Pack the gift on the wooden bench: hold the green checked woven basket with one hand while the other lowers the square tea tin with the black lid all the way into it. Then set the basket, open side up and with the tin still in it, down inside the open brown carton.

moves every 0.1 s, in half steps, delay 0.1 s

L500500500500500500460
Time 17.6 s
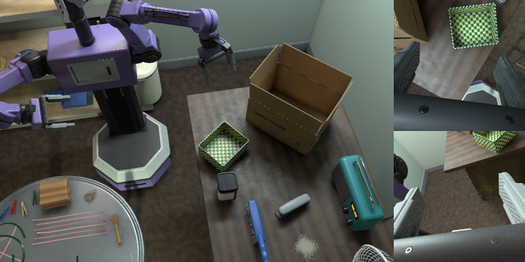C561 R381788434586541531523523405094e273806460 L512785467526589464413505450094e422755517

L512492492500502500460e515500489
L529482482500508500460e535502471
L556468469498514501460e570504452
L584458457498520501464e605508442
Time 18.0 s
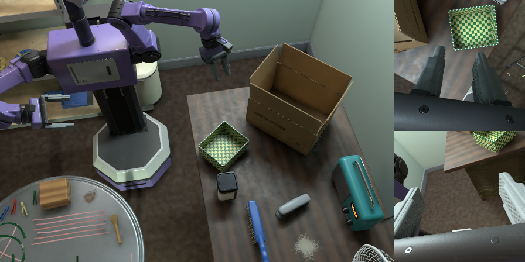C561 R380788434586541531523523405094e273806460 L516783465525589463412505453014e426755514

L604456454496528502500e637514448
L618460459499534503500e665520470
L623476480497540503500e674526501
L622498507496542502500e672532524
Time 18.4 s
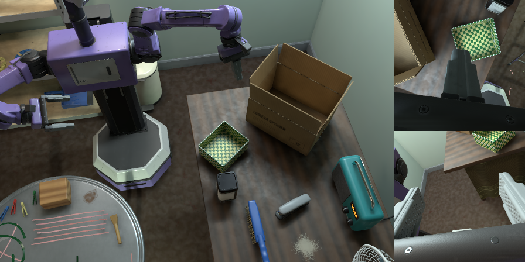C561 R381788433586541531523523405094e273806460 L532776458517590459405503468000e449757507

L611524539495544503500e646532538
L592548565495542503500e611528543
L569566583495540503500
L549578592496534502500
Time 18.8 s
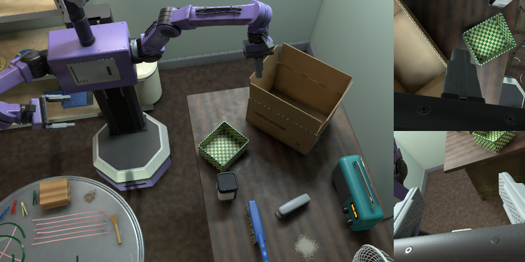C561 R381788434586541531523523405094e273806460 L548782466505589454400501491000e469762513

L533580595496530502500e523504527
L522578591498524501500e513504514
L515568579498520501500e508506498
L510556564500514500500e507506497
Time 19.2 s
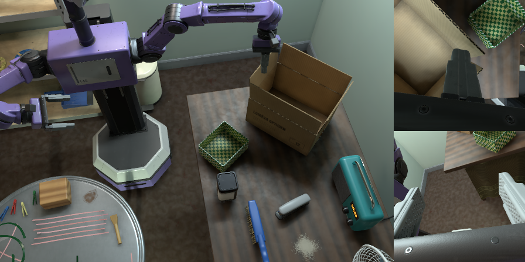C561 R381788434586541531523523405094e273806460 L553794480497588453400500506000e473762517

L507538543500510500500e505504497
hold
L501508511
hold
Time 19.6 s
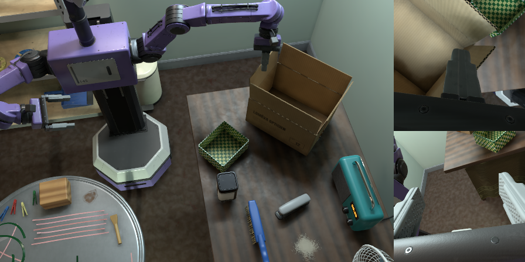C561 R381788434586541531523523405094e273805460 L554799486495588453400500510000e473763517

hold
L499504498
L498520490
L495540480
L487558477
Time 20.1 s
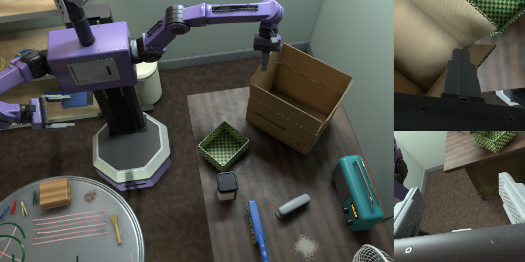C561 R381788434586541531523523405094e273806460 L554800485495588453400500510000e473763516

L476562480
L459548501e455488470
L445530523e444482480
L435518541e438478489
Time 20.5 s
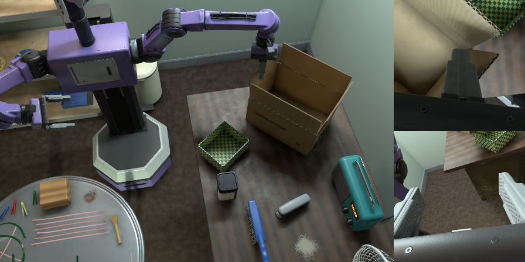C561 R381788433586541531523523405094e274806460 L550809483495588453400500510000e467761511

L432520547e438478494
L436530547e442480494
L439538544e449486490
L449540537
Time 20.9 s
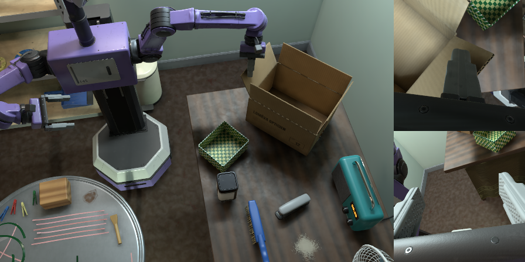C561 R380788434586541531523523405094e274806460 L540813490496588452400501510000e457758510

L458532533
L473502532e482496499
L487468533e492498502
L497432532e496496506
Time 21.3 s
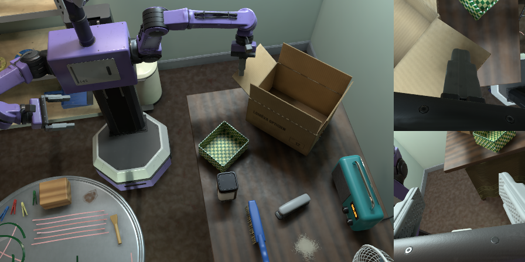C561 R381788434586541531523523405094e274806460 L533817495496588453400500510000e453757509

L502412528e501496506
L503414521e501494513
L500430513e503494516
L499456507
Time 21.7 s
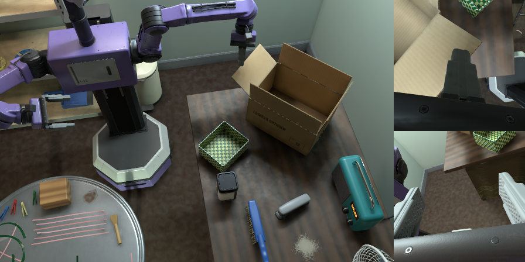C561 R381788434586541531523523405094e273806460 L533804500496588453400500510000e453757511

hold
hold
hold
hold
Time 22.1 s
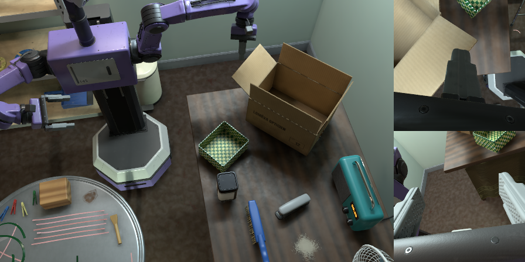C561 R381788434586541531523523405094e273806460 L533800500495588453400500510000e453756512

L508492474498498501540
L515486447496498500540
L522478410493496499540e513508485
L526478384491494500540e515514475
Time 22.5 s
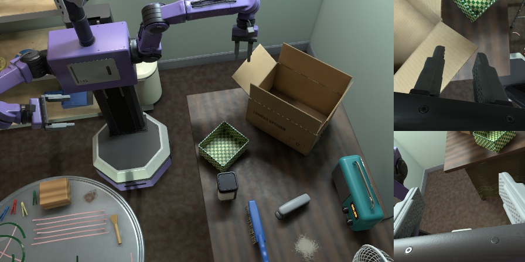C561 R381788434586541531523523405094e273806460 L535799496496587452400500509047e454756512

L526480367489492501540e516518468
L523484359488492499518e517520466
L519492355487492500500e513522461
L512498355486492498500e508524456
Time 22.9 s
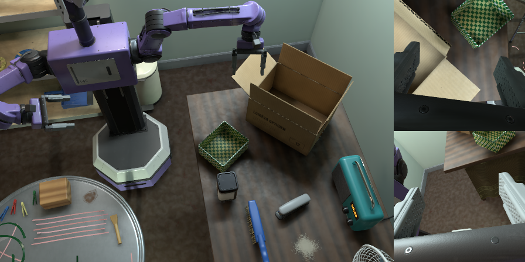C561 R381788434586541531523523405094e274806460 L539796473498585447400501505094e457760506

L506510356487492500500e501526451
L500520357487490500500e497528446
L493530358487490500500e489530443
L486540361484490499500e482532442
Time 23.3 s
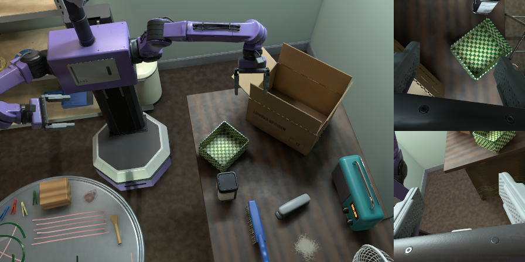C561 R381788434586541531523523405094e274806460 L539797453500581442400501501094e457763501

L477550365484490499500e475534441
L472560372486492498500e469534442
L465568377487492500500e462536443
L460576386488492499500e459538444
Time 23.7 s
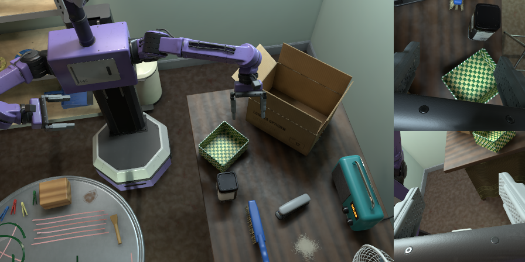C561 R381788434586541531523523405094e274806460 L535806430504576435400501495094e453769489

L455582393488492499500e455540446
L451588399488492499500e452542449
L449592405488492499500e451544452
L447594410489492501500e454544457
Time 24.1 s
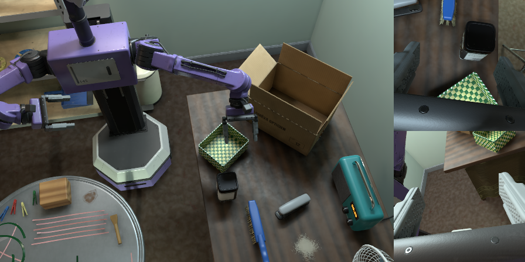C561 R381788434586541531523523405094e273806460 L529818415506573431400501492094e447774483

L448590416489492501500e457544460
L451584423491494500500e462544465
L459570440491494500500
L467554453
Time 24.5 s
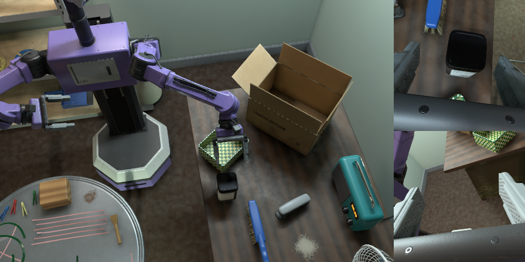C561 R381788434586541531523523405094e274806460 L521832402509569428401500488094e441781477

L480532472
hold
hold
hold
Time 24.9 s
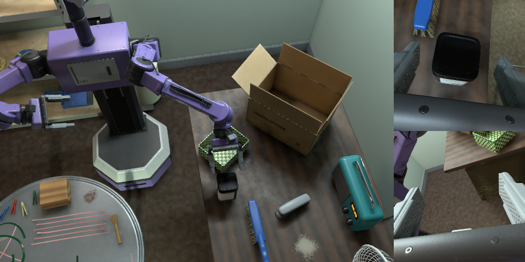C561 R381788434586541531523523405094e274806460 L517837397510567427401500486094e438784474

hold
L500518491
L502536481
L503556474e513534481
L506564471
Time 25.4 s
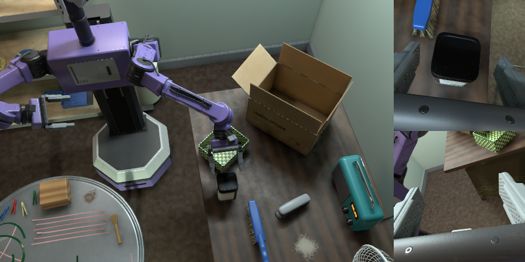C561 R380788434586541531523523405094e273806460 L517840396510567427401500486094e439787473

L504564476
L503558483
L500552491
L502544495
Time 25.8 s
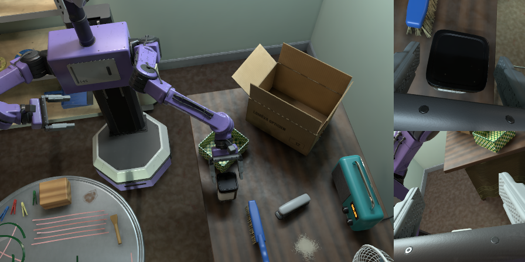C561 R381788433586541531523523405094e274806460 L518850392510567427401500486094e441792470

L501532497
hold
hold
L498502501500500500460
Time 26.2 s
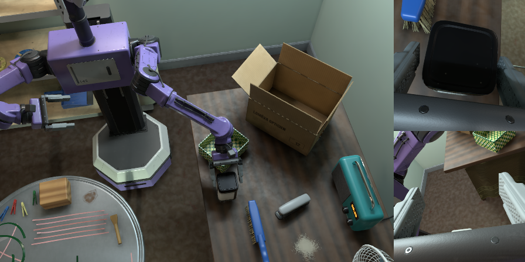C561 R381788434586541531523523405094e274806460 L518855391510567427401500486094e442793470

L498500501500500500460
L500500500500500500460
L500500500500500500490e497506497
L500500500500500500490
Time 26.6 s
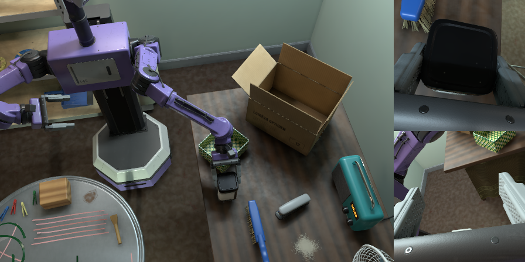C561 R381788434586541531523523405094e274806460 L518855391510567427401500486081e442793469

L500500500500500500490
hold
hold
hold
hold
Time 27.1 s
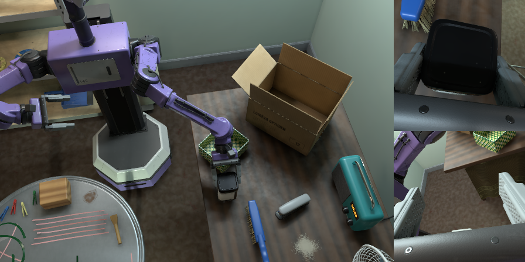C561 R381788434586541531523523405094e274806460 L518855391510567427401500486081e441794469

R511504499498500501500 L500472500
R523510498497500503500 L498440501
R540520497495500504500 L493402503500506500500e491458519
R554526497494500505500 L480384509500514500500e490450527
R565530497492500506500 L462400518500528500500e493450528
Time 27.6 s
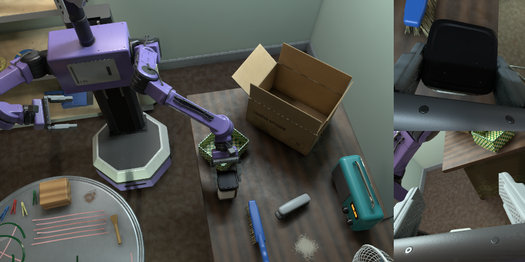C561 R384790433585543530523522405094e276805458 L518846391509567427401500487081e441789472

R572532493490500507500 L446428525500538500500
R575534491491502509500 L433460531500548500500
R577536491491502509500 L427478534500552500500
R577536491490502507500 L425486537500554500500
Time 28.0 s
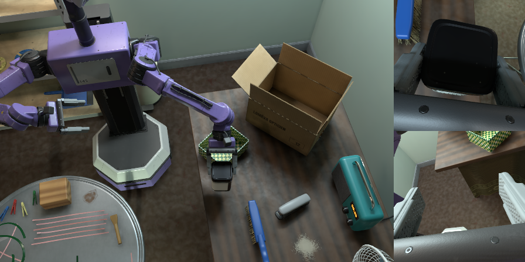C561 R395795432584547528522518404094e284803454 L510834395495567426400500507081e440781476

R575536491490500507500 L423488538498554501500e505470524
R575536491490500507500 L424488540498554501500e504474522
R575536490491500509500 L424486540500554500500
R576536489491502509500 L424488540501554502500
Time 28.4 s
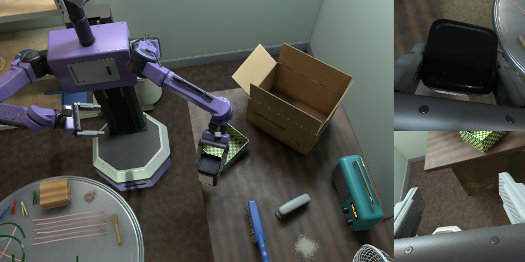C561 R406800431582551526521515403094e291802452 L499833400477567429405500531081e440778479

R576536489490502507500 L424488540501554502500
R576536489490502507500 L425488542501554502500
R576536489488502508500 L425488542500554500500e501480517
R576534487488502508500 L425486542500554500500e500484515
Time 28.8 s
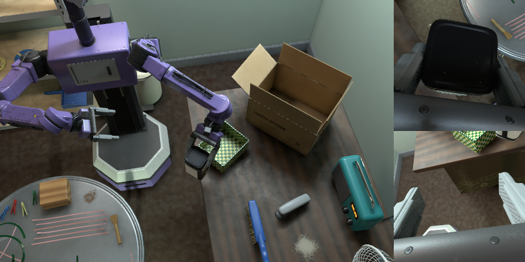C561 R418806429579556523520511403094e301801449 L488831407458567439418500557081e441774483

R576536487488500508500 L425488543500554500500e498486514
R576534487490500507500 L425488543500554500500e500486515
R574534488490500507500 L428488544501554502500e500484515
R571534487490502507500 L428486544501554502500e498486514
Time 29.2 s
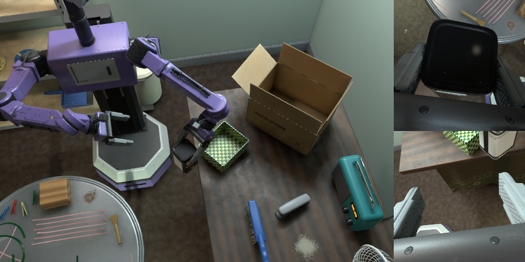C561 R430811426577561519520506402094e313799448 L476829413443567453437500577081e441771485

R566530489492502506500 L430486544501554502500
R558528491492502506500 L432488543500552500500
R549522491494502505500 L437488540498548501500
R539518493495500504500 L448490535500540500500
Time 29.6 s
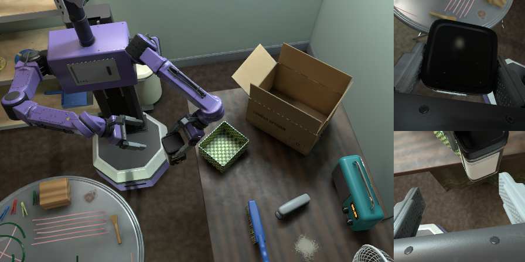C561 R441816424574565516519502402094e325799449 L466827420432567471461500592081e440769487

R531514495497500503500 L460492527501532502500
R518508496496500502500 L474496516
R510504498 L486498509
hold
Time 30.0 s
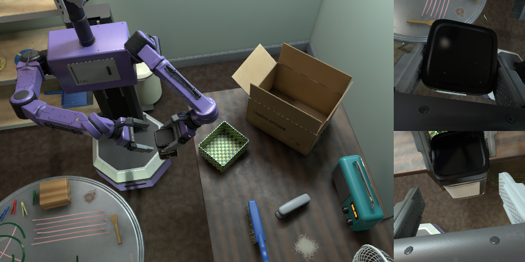C561 R446819423573567515519501402094e331800450 L459825425427567485479500598081e440767489

hold
hold
hold
R504526500
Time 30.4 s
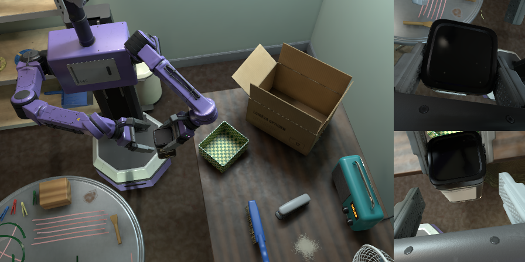C561 R447819423573567514519500402094e332799450 L458825425427567486481500598081e440767489

R512550501
R521572503
R529574506
R539566508
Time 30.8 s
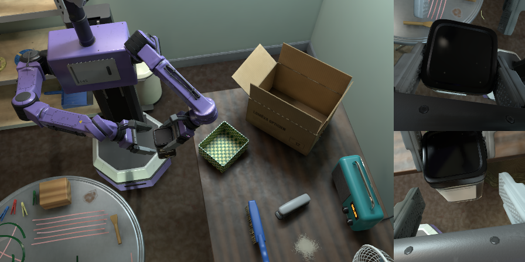C561 R448825423573567514519500402094e332802449 L458825425427567486481500598081e440767489

R544556510
R547546511
R543538511
R530526508
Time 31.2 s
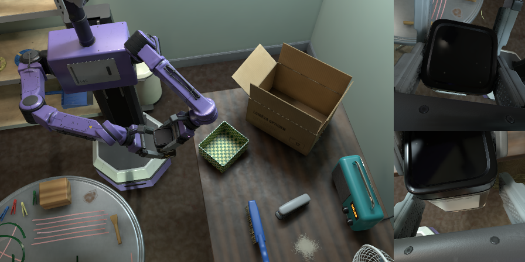C561 R454834425573567514519500402094e337807449 L458825425427567486481500598081e439767489

hold
hold
R500500500500500500460
R500500500500500500460
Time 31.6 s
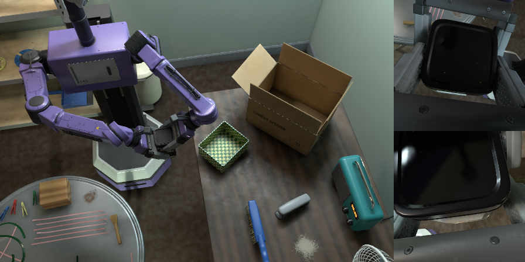C561 R458838426573567514519500402094e341809450 L458825425427567486481500598081e440767489

R500500500500500500460
R500500500500500500490
R500500500500500500490
R500500500500500500490
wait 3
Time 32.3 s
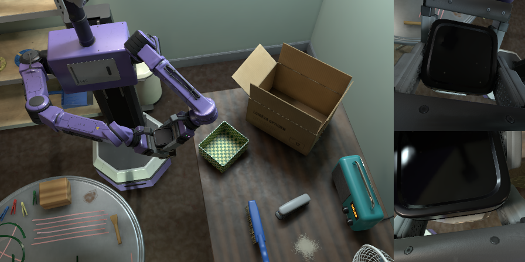C561 R458838425573567514519500402077e341809450 L458825425427567486481500598081e439767489

hold
L500500500500502500513
hold
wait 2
L498498501
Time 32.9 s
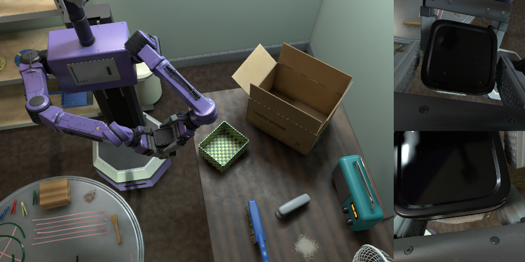C561 R458838425573567514519500402077e341809450 L458825425427567486481500598094e440767489

L498498501
L510488502
L530470508e521496508
L560450514499502498500e546492514
L589434520497504495500e569492521
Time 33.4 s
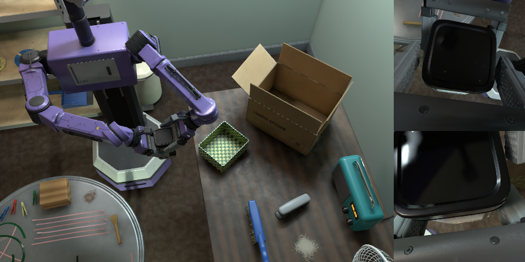C561 R458838425573567514519500402077e341809450 L460823426427567486481500598094e443767490

L607434527496512486500e583498521
L617446534494522478500e580508516
L616462536491532471500e572516508
L614474537491536467500e564522501
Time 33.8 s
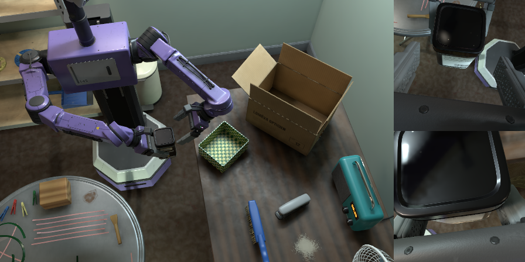C561 R459838426573567514519500402077e341809450 L477813430431572490489503599094e455767493

L612484536490538465500e558524497
L611494535490538465500
L608508534489538463460
L605520531489538463460
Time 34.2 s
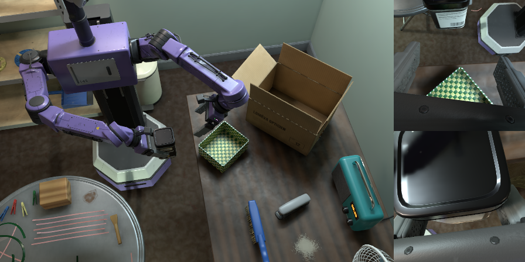C561 R458838425573567514519500402077e341809450 L494811435444583498510509599093e464771492

L600536531489538463463
L597550528490538465500
L591564526490538465500
L591574524489538463500
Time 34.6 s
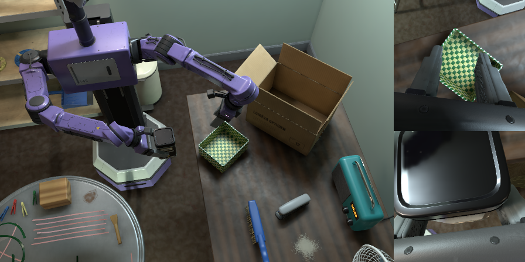C561 R458838425573567514519500402077e341809450 L510816440461592503532511594042e465775488

L588582523489538463500e470540450
L590584522490540460500
L588582523491538462500
L584578520491536462500
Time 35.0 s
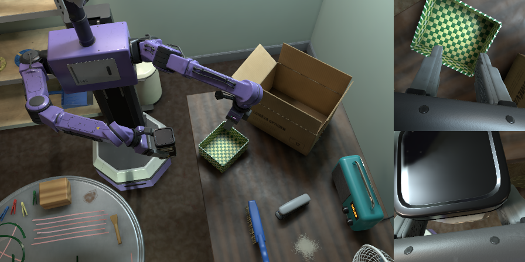C561 R459838425573567514519500402077e341809450 L523827443477597503550509586042e462780483

L573568519492532468500
L560556516492526473500
L543538511495520480500
hold
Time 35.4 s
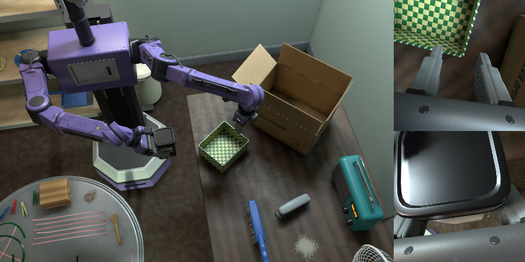C561 R459838425573567514519500402077e341809450 L535838446495600501565502576042e460786478

hold
hold
hold
hold
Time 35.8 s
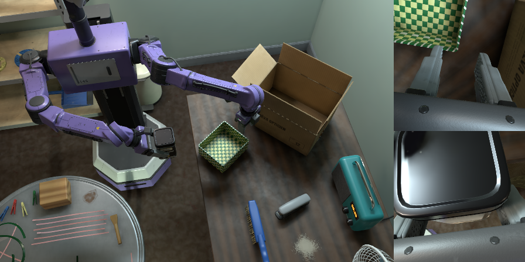C561 R459838425573567514519500402077e341809450 L538841446500600500569500572042e459787476

L500522500e497516488
L500546500
L500574500
L501588497
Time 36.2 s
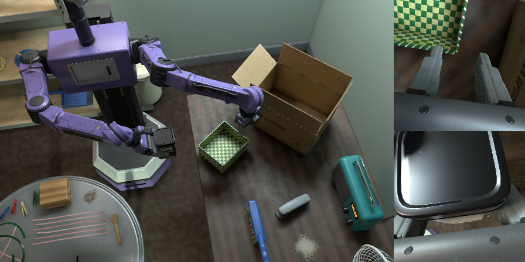C561 R458838426573567514519500402077e341809450 L538846446500600500569500572042e459790474

L499590498
L500584500e498540481
L498570501e499536483
L500556500e499530487
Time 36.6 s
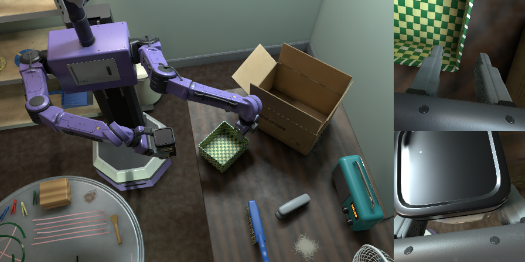C561 R459838425573567514519500402077e341809450 L538860446500600501569500572042e458796471

L500536500e501518493
Le500510496
hold
L498502501500500500460
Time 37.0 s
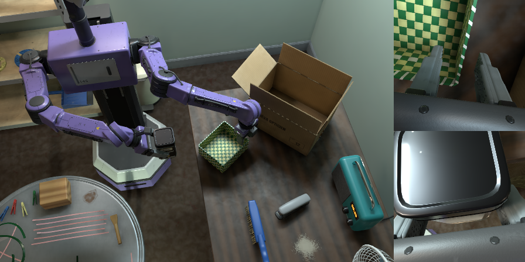C561 R459838425573567514519500402077e341809450 L538865446500600500569500572042e458798470

L498500501500500500460
L500500500500500500476
L500500500
hold
hold
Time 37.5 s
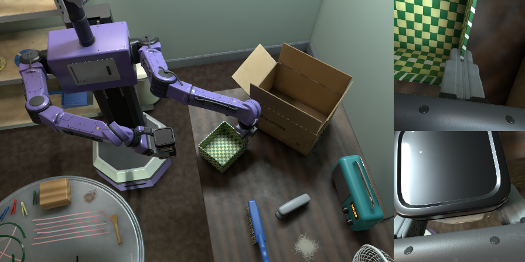C561 R459838425573567514519500402077e341809450 L538865446500600500569500572002e458798470

L496476495500502500500
L488454488500506500500
L463444464500518500500
R498498496500502500500 L438450443500530500500e456480496
R501494479500508500500 L415470421500540500500e442492489
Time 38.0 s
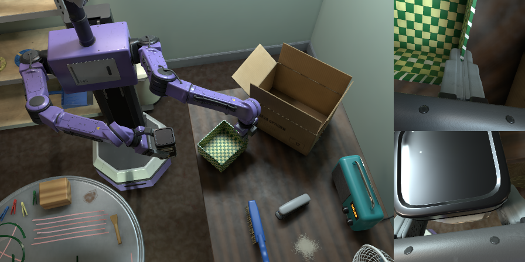C561 R459838425573567514519500402077e341809450 L535859443500600500573500569002e455795471

R507488457500516500500 L405484410500544500500e439500487
R513482437500522500500 L400496403498546501500e441504488
R516478426500528500500 L400500403499546503500e448506489
R515480432500526500500 L401502405499548503500
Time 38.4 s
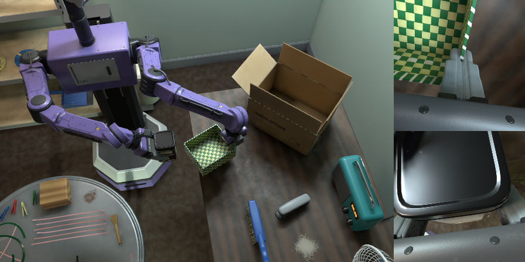C561 R460836419574567509512500401077e345808452 L521856429501600500587499550002e446795469

R513482443499522498500 L401500405501548502500
R507488464499514498500 L401500405500548500500
L401502405500546500500
L405502410500544500500e479522492
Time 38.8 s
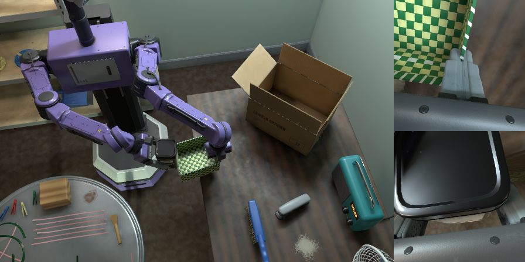C561 R462834410574567501500500400077e350808454 L505857414500600500597500526002e440797468

L413502417498540501500
L427500433498534501500
L445500448498526501500
L465500468
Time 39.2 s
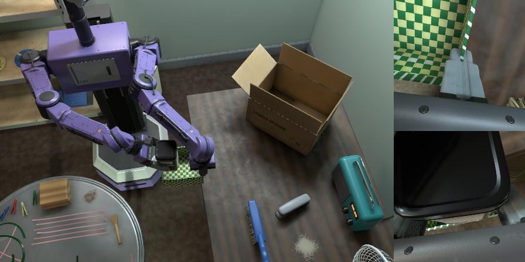C561 R462834410574567500500500400077e350808455 L493857403500600500600500507002e439799467

hold
L493498494500504500500
hold
hold
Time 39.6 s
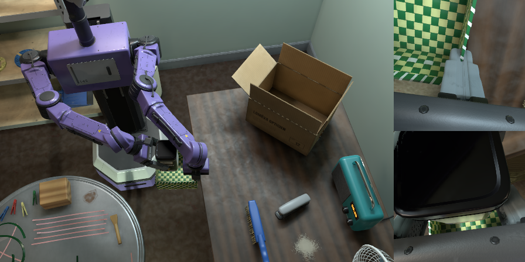C561 R462834410574567500500500400077e350808455 L489857399500600500600500500002e439800467

hold
hold
R500524500
R500550500
R500578500
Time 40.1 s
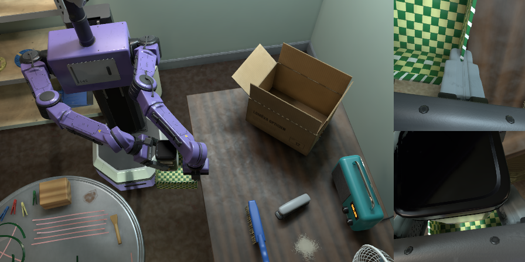C561 R462835410574567500500500400077e350809454 L489857399501600500600499499002e439800467

R500592500
R500590500
R501580502
R505560502
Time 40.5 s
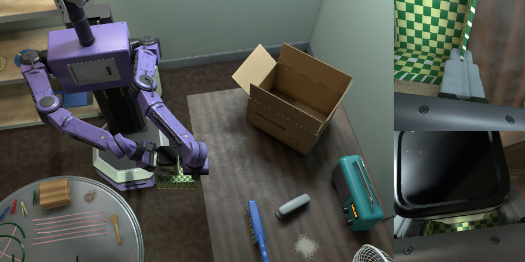C561 R462849410575567500500500400077e348816452 L489857399501600500600499499002e439800467

R509546500
R513536500
R516528501
R512520501 L500500500501500502500
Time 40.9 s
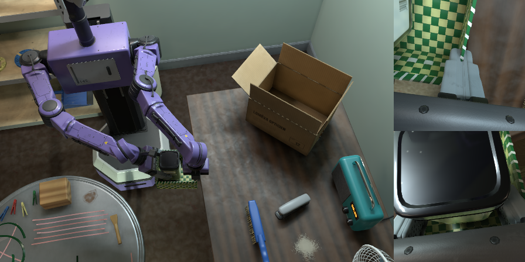C561 R463856410574567500500500400077e350819453 L489857399501600500600499499002e439800467

R507510501500500500514
hold
L498498501
hold
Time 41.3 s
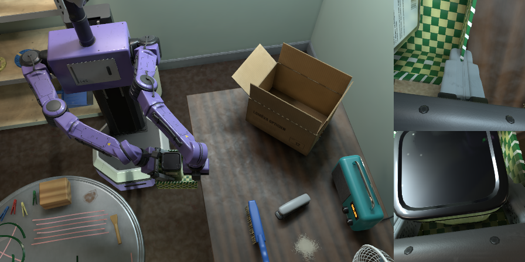C561 R465858410574567500500500400091e352821454 L489857399500600500600500499002e439800467

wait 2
R500498500
R500490500e500484500 L500490500e498492501
R500476500e500470500 L500476500e498478501
R500456500e500452500 L498456501e498458501
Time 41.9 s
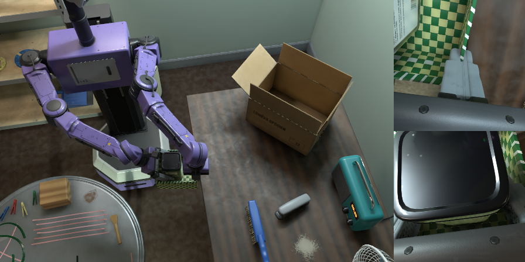C561 R465857410574567500500500400091e352819454 L489856399500600500600500499002e439799466

R498440501e500440500 L499440503e501442502
R498426501e500432500 L499426503e502432504
R498424501e500430500 L499422503e503430503
R500428500e500432500 L498426501e503432503
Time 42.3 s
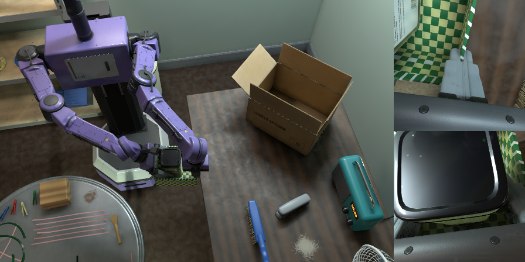C561 R465848410574567500500500400091e352812454 L489847399500600500600500499002e439793466

R500434500e500436500 L498432501e501434502
R500438500e500438500 L500436500e501436502
R500444500e499440498 L500444500e500440500
R498458501e499450498 L500458500e499450498
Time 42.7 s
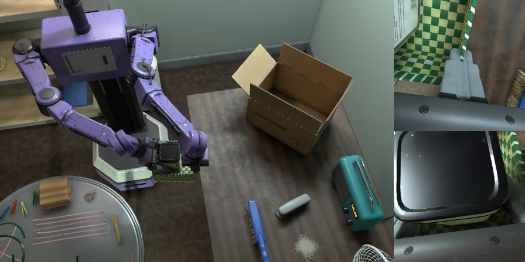C561 R465837410574567500500500400091e352799454 L489835399500600500600500499002e439780467

Re499470498 L498476501e499472498
Le500486500
R500498500
hold
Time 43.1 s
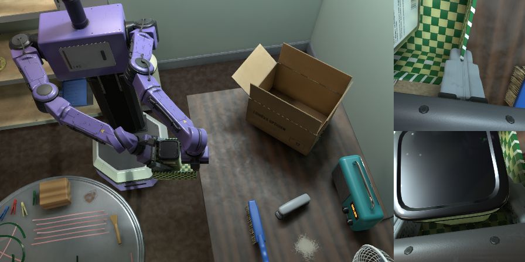C561 R465834410574567500500500400091e352795454 L489833399500600500600500499002e439776466

hold
hold
R480480500
R459462501
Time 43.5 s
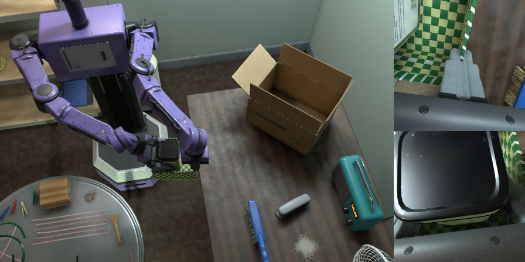C561 R464834410574567500500500400091e352795454 L489833399500600500600500499002e439776466

R436442499
R423432500
R413432494500500500500
R409436485 L502494504500498500500
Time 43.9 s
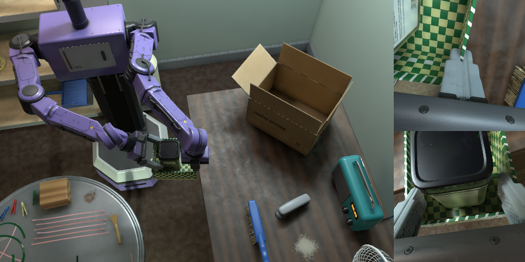C561 R454824410575567499499500400091e338788448 L489832399500600500600500499002e439776466

R404454465 L512484512500490500500
R404472450 L526472523500480500500
R416486447 L541454536501468502500
R432492454 L552442546501458502500
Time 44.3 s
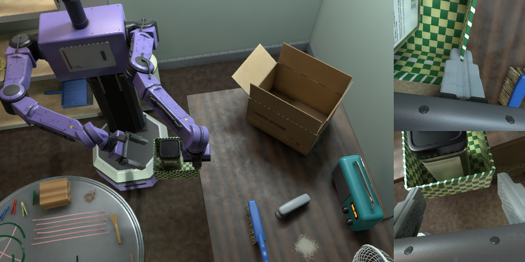C561 R441819404574567499499500400091e328786446 L491830401500600500600500505002e439775467

R458496471 L560434554501452502500
L564432556500448500500
L565430558500448500500e525466517
L564428556500448500500
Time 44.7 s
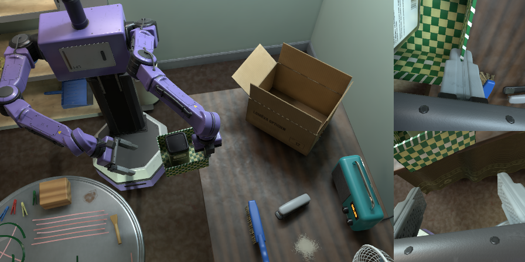C561 R434818400574567500500500400091e323786445 L501819409500600500594500534002e443767470

L564428556501450502500
L564428556501450502500
L564430556500448500500
L564430556500448500500
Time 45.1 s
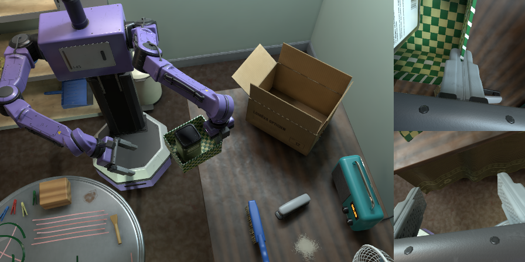C561 R434818399574567500500500400091e322786445 L510809417500600500583500555002e448764472

L563432559500448500500
L561434560500448500500
L559438561500450500500
L558442563500450500500e545484530
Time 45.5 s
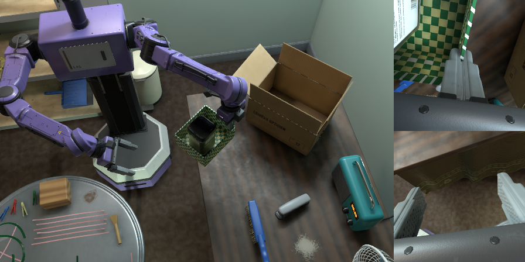C561 R434818400574567500500500400091e323786445 L520799426500600500564500577002e455759477

L558448568501450502500
L556452569500448500500
L554456574500448500500
L552460575500448500500
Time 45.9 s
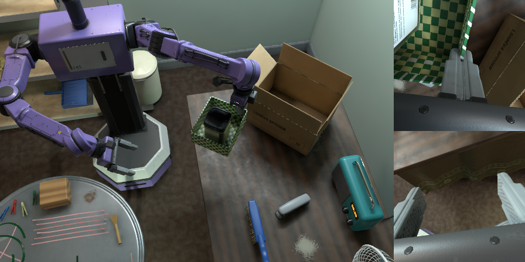C561 R434818400574567500500500400091e323786445 L530791436500600500540500591002e462756482

L550466580500448500500
L549470583500448500500
L547478586500450500500
L546480589500450500500e515486524
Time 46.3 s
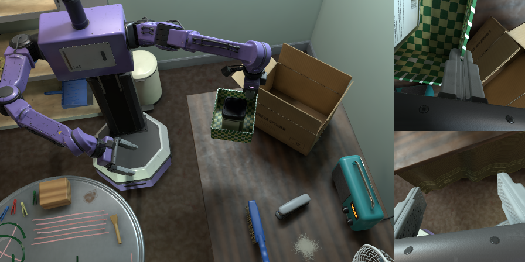C561 R434818400574567500500500400091e323786445 L539785450500600500510500600002e468752488

L545486592500450500500
L544488594500448500500
L541496598500448500500
L540498600500448500500
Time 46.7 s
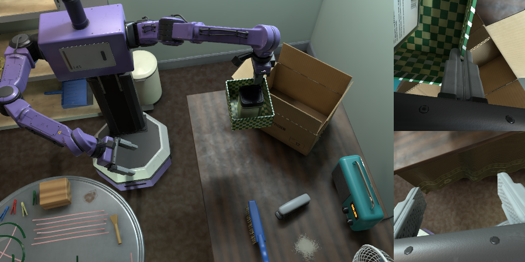C561 R434818400574567500500500400091e323786445 L545783462500600500485500599002e469751491

L538500601500450500500
L538502601500450500500e517494523
L538502601500450500500e522496523
L538502601500448500500e524498524
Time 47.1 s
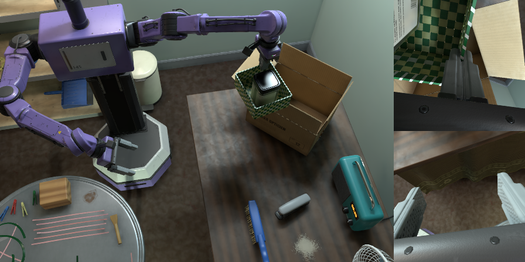C561 R434818400574567500500500400091e323786445 L552784480500600500456499590002e473749496

L540502600500448500500e528500531
L540502600500448500500
L538502597499452498500
L534502592499456498500
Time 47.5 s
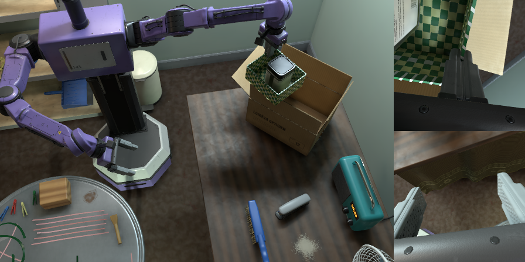C561 R434818400574567500500500400091e323786445 L559784496499600500432499574002e478749501

L528502575499464498500
L520500557500472500500
L512500536500482500500
L506498517
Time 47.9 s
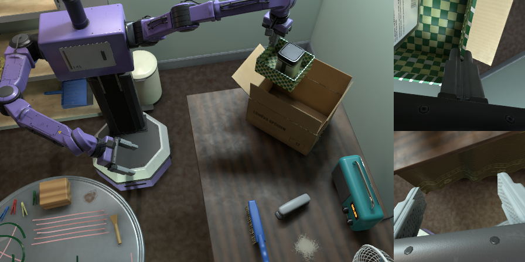C561 R434818400574567500500500400091e323786445 L563785506499600500420499561002e481749506

hold
hold
hold
L498498501499500498500
L500502500
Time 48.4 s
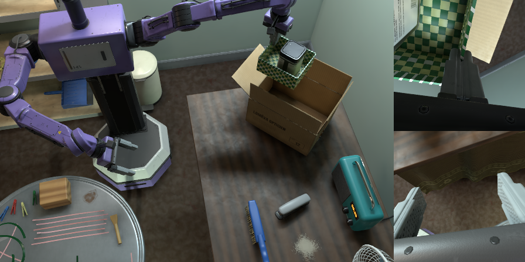C561 R434818400574567500500500400091e323786445 L563785507499600500420499559002e482749506

L506522495
L513548490497500499500e508522479
L523582483e514534469
L529606478e519544465
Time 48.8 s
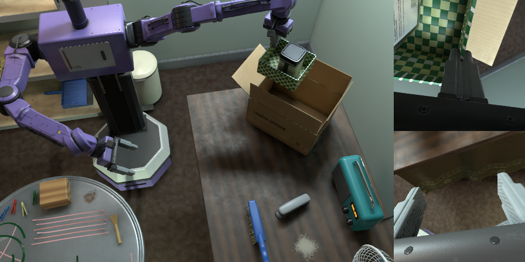C561 R434818400574567500500500400091e323786445 L565790506500600500420500559002e482751504

L534620473497500499500e524550467
L536628472497500499500e528556469
L537628474e530560475
L536628472e533562480
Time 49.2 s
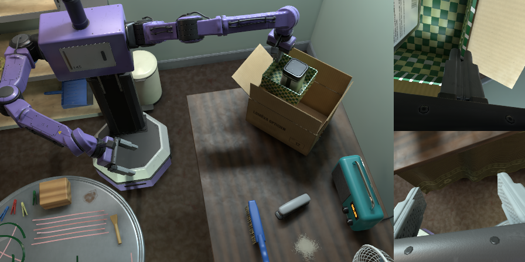C561 R434818400574567500500500400091e323786445 L570808502500600499419500559002e485757500

L537628474495500498500e535566486
L536628472
L536628472
L534628473
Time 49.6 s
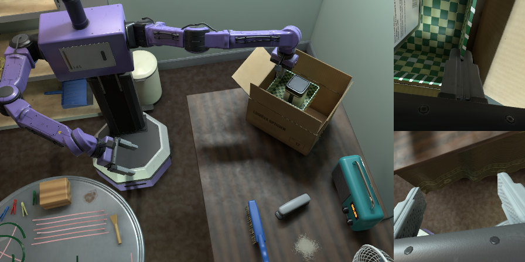C561 R434818400574567500500500400091e323786445 L576831497500600498419501559002e492771497

L533626476497500499500
L529620478
L521604484e526568508
L511586490e516556501
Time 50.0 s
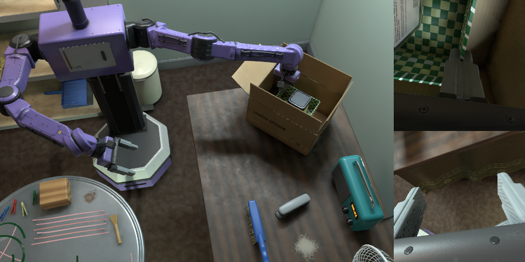C561 R434818400574567500500500400091e323786445 L581850494500600498419501559002e498782499

L505566496
L499552498497500499500
L498542501
L498536501
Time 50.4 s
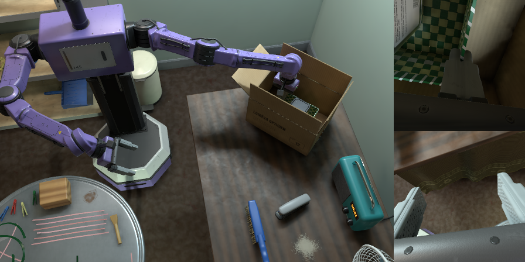C561 R434818400574567500500500400091e323786445 L581859493500600497419502559002e499788498

L501524502
L500514500499500498517
L500504500
hold
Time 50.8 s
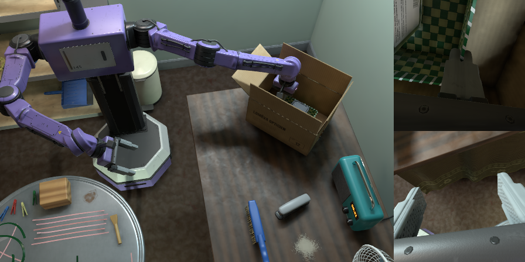C561 R434818400574567500500500400091e323786445 L581863493500600497419502559016e499790499

hold
hold
hold
L500474500
L498446501
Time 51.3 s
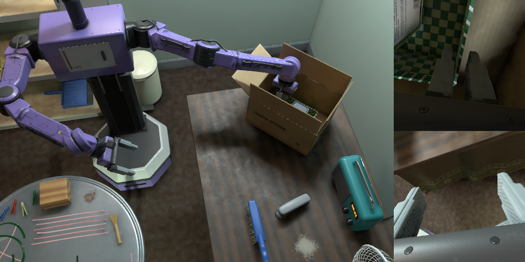C561 R434818400574567500500500400091e323786445 L581863493501600496419503559019e499790498

L493414503
L486394509e483440492
L476378515e474428488
L469370523e465422487
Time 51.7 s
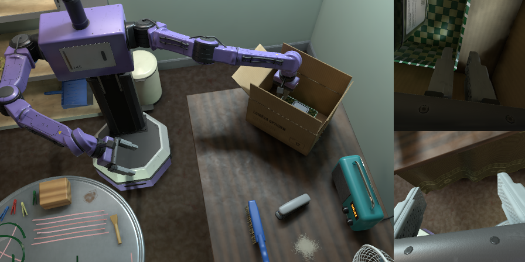C561 R434818400574567500500500400091e323786445 L580851494501600496419503559019e496781497

L462366527e461414492
L459364530e459416497
L457364531e460420503
L457364531e460424510
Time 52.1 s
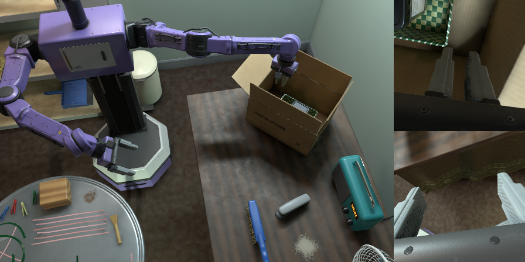C561 R434818400574567500500500400091e323786445 L575830498501600496419503559019e490767496

L457364531e463428515
L459366530501500502540e464432521
L460370527501500502540e467440524
L463380526501500502540
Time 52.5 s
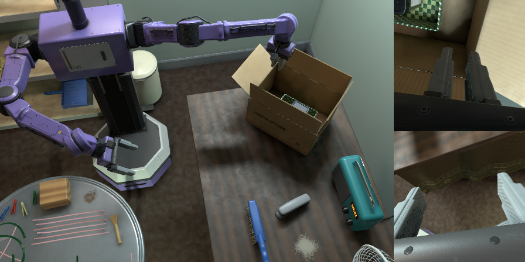C561 R434818400574567500500500400091e323786445 L569809502501600496419503559049e484756499

L469402523501500502535
L475424518
L485454511
hold
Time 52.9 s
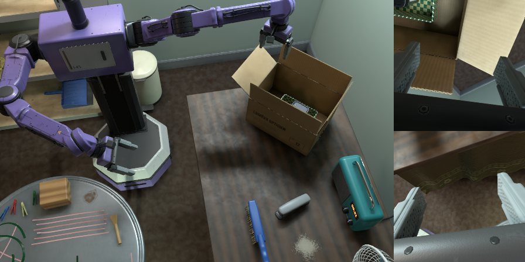C561 R434818400574567500500500400091e323786445 L564793506500600496419503559094e481750503

hold
L500498500
hold
hold
L489506505494492501460
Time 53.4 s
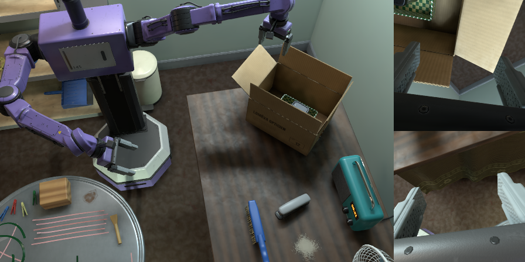C561 R434818400574567500500500400091e323786445 L563791506500600496419502559094e481750503

L480516509488486503460
L467526515480476505460
L456534520477470506460e470480492
L450540521472466506460e465478492
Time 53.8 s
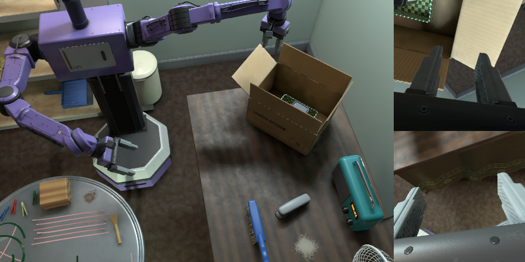C561 R434818399574567500500500400091e323786445 L560794508499599490415504552027e477747503

L448542520470464507486e466478494
L447542518468464508500e469478499
L448540515468464508500
L447540514468464508500
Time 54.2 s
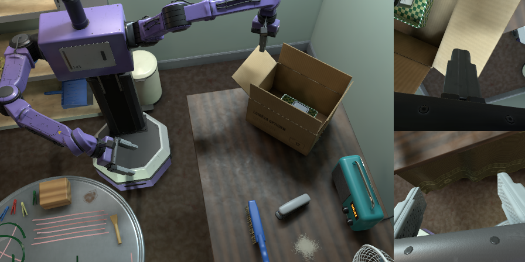C561 R434818400574567500500500400091e323786445 L553800511499597476407508536000e473745502

L446540512471464509500
L445540510471464509500
L446540507471464509500
L445540506468464508500e475484507
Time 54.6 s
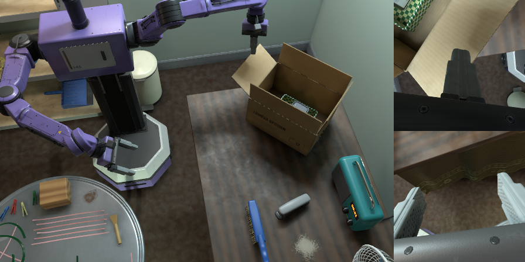C561 R434818400574567500500500400091e323786445 L545806513501592460402508516000e468741503

L446540503468466508500
L448538502470466507500
L452534500475470507500
L460526499478474506500
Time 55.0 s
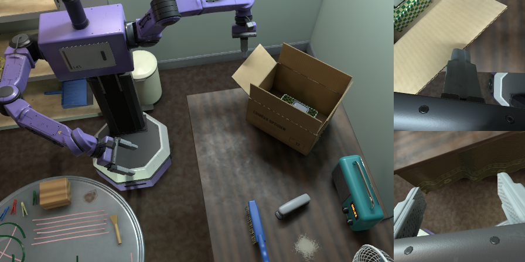C561 R434818400574567500500500400091e323786445 L536813513507583444400504494000e464738505

L469520499485480505500
L480512500490488502500
hold
hold
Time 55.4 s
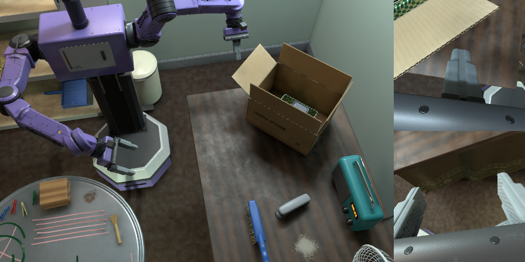C561 R434818400574567500500500400091e323786445 L531816513511578438402500483000e462737506

hold
L500500500
hold
L500510491
L504530476e512512483
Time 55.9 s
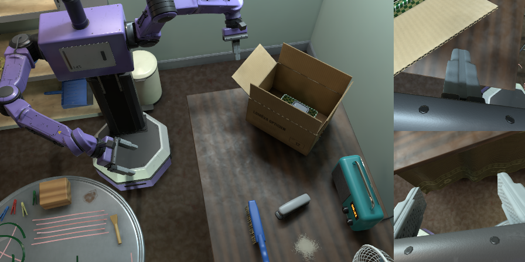C561 R434818400574567500500500400091e323786445 L531817513511578438402500482000e462737506

L509550458e518520476
L514560445e522524472
L522540443e514520478
L528496452e501508488
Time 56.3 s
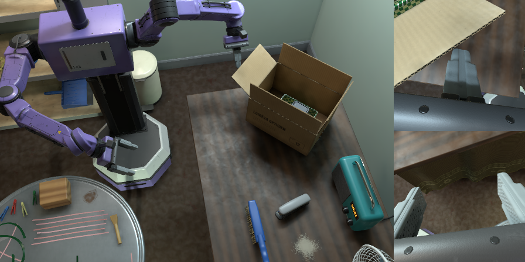C561 R434818400574567500500500400091e323786445 L532824507511578438402500483000e464739503

L535456462e493498499
L541434465e489492505
L548430465e495494509
L554436460e504498509
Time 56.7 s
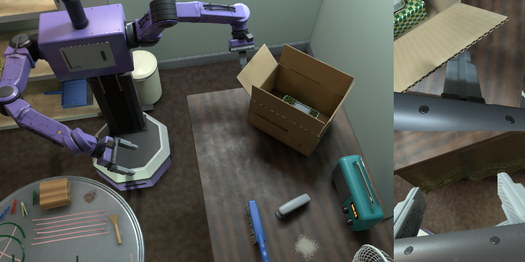C561 R434818400574567500500500400091e323786445 L539817500511578438402500483000e463739502

L556446459e512502508
L553460462e518504505
L538466478e515502508
L520464500e506496513
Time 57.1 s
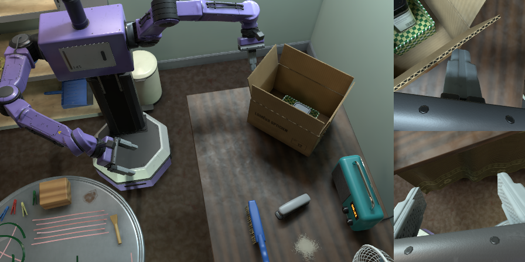C561 R434818399574567500500500400091e323786445 L547810494511578438402500483000e465740503

L505456520e498490519
L496448530e490484522
L494446534e489484523
L493452528
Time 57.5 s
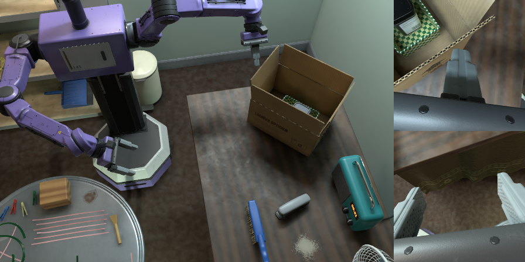C561 R434818400574567500500500400091e323786445 L548804497511578438402500483000e465739505

L496464520
hold
hold
hold
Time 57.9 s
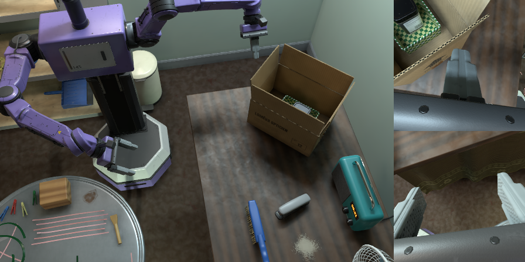C561 R434818400574567500500500400091e323786445 L547798500511578438402500482000e463737508

hold
L493484510
L486468517
L480452527
L475446531e473482519
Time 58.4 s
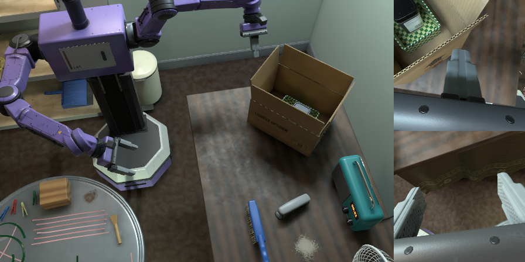C561 R434818399574567500500500400091e323786445 L546796501511578438402500483000e461735510

L477450531e477484517
L480458524e482488513
L487472515
hold
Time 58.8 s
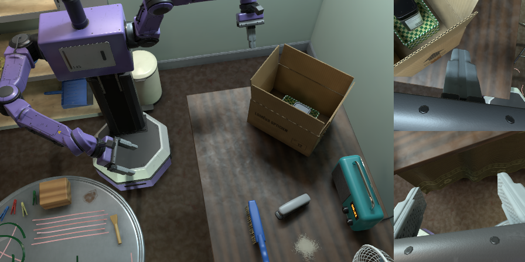C561 R434818400574567500500500400091e323786445 L543788506511578438402501482000e458733512

hold
hold
hold
L500500500500500500540
L500500500500500500540
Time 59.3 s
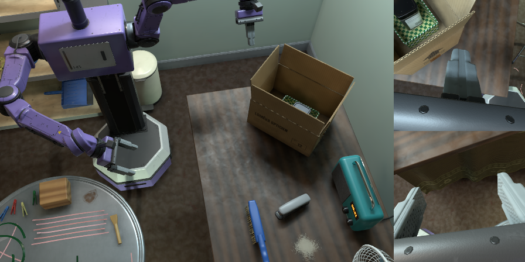C561 R434818400574567500500500400091e323786445 L542787506511578438402500482000e458733512

L500500500500500500540
L500500500500500500540
L500500500500500500540
L498500501500500500518
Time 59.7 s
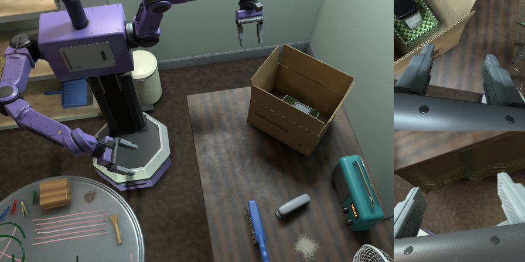C561 R434818400574567500500500400091e323786445 L542787506511578438402500482076e458733512

hold
hold
hold
hold
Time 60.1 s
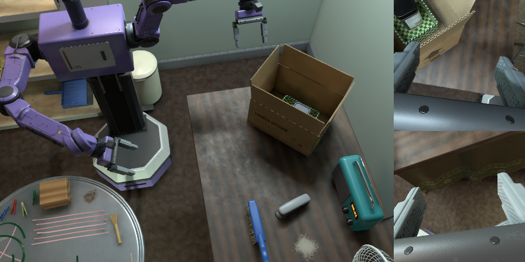C561 R434818400574567500500500400091e323786445 L542787506511578438402500482094e457733512

hold
hold
hold
hold
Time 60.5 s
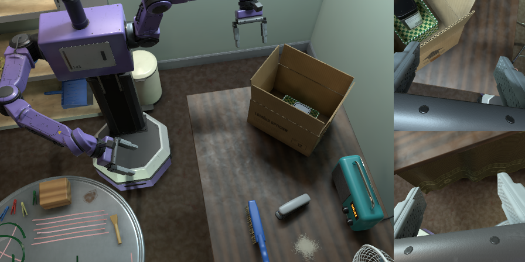C561 R434818400574567500500500400091e323786445 L542787506511578438402500482094e457733512

hold
hold
hold
hold
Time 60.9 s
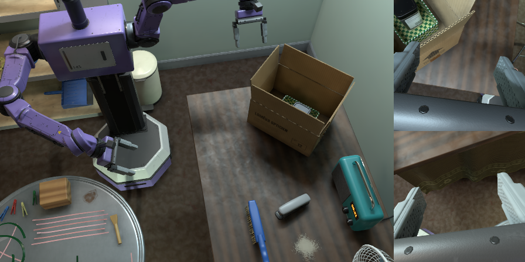C561 R434818400574567500500500400091e323786445 L542787506511578438402500482094e457733512

done
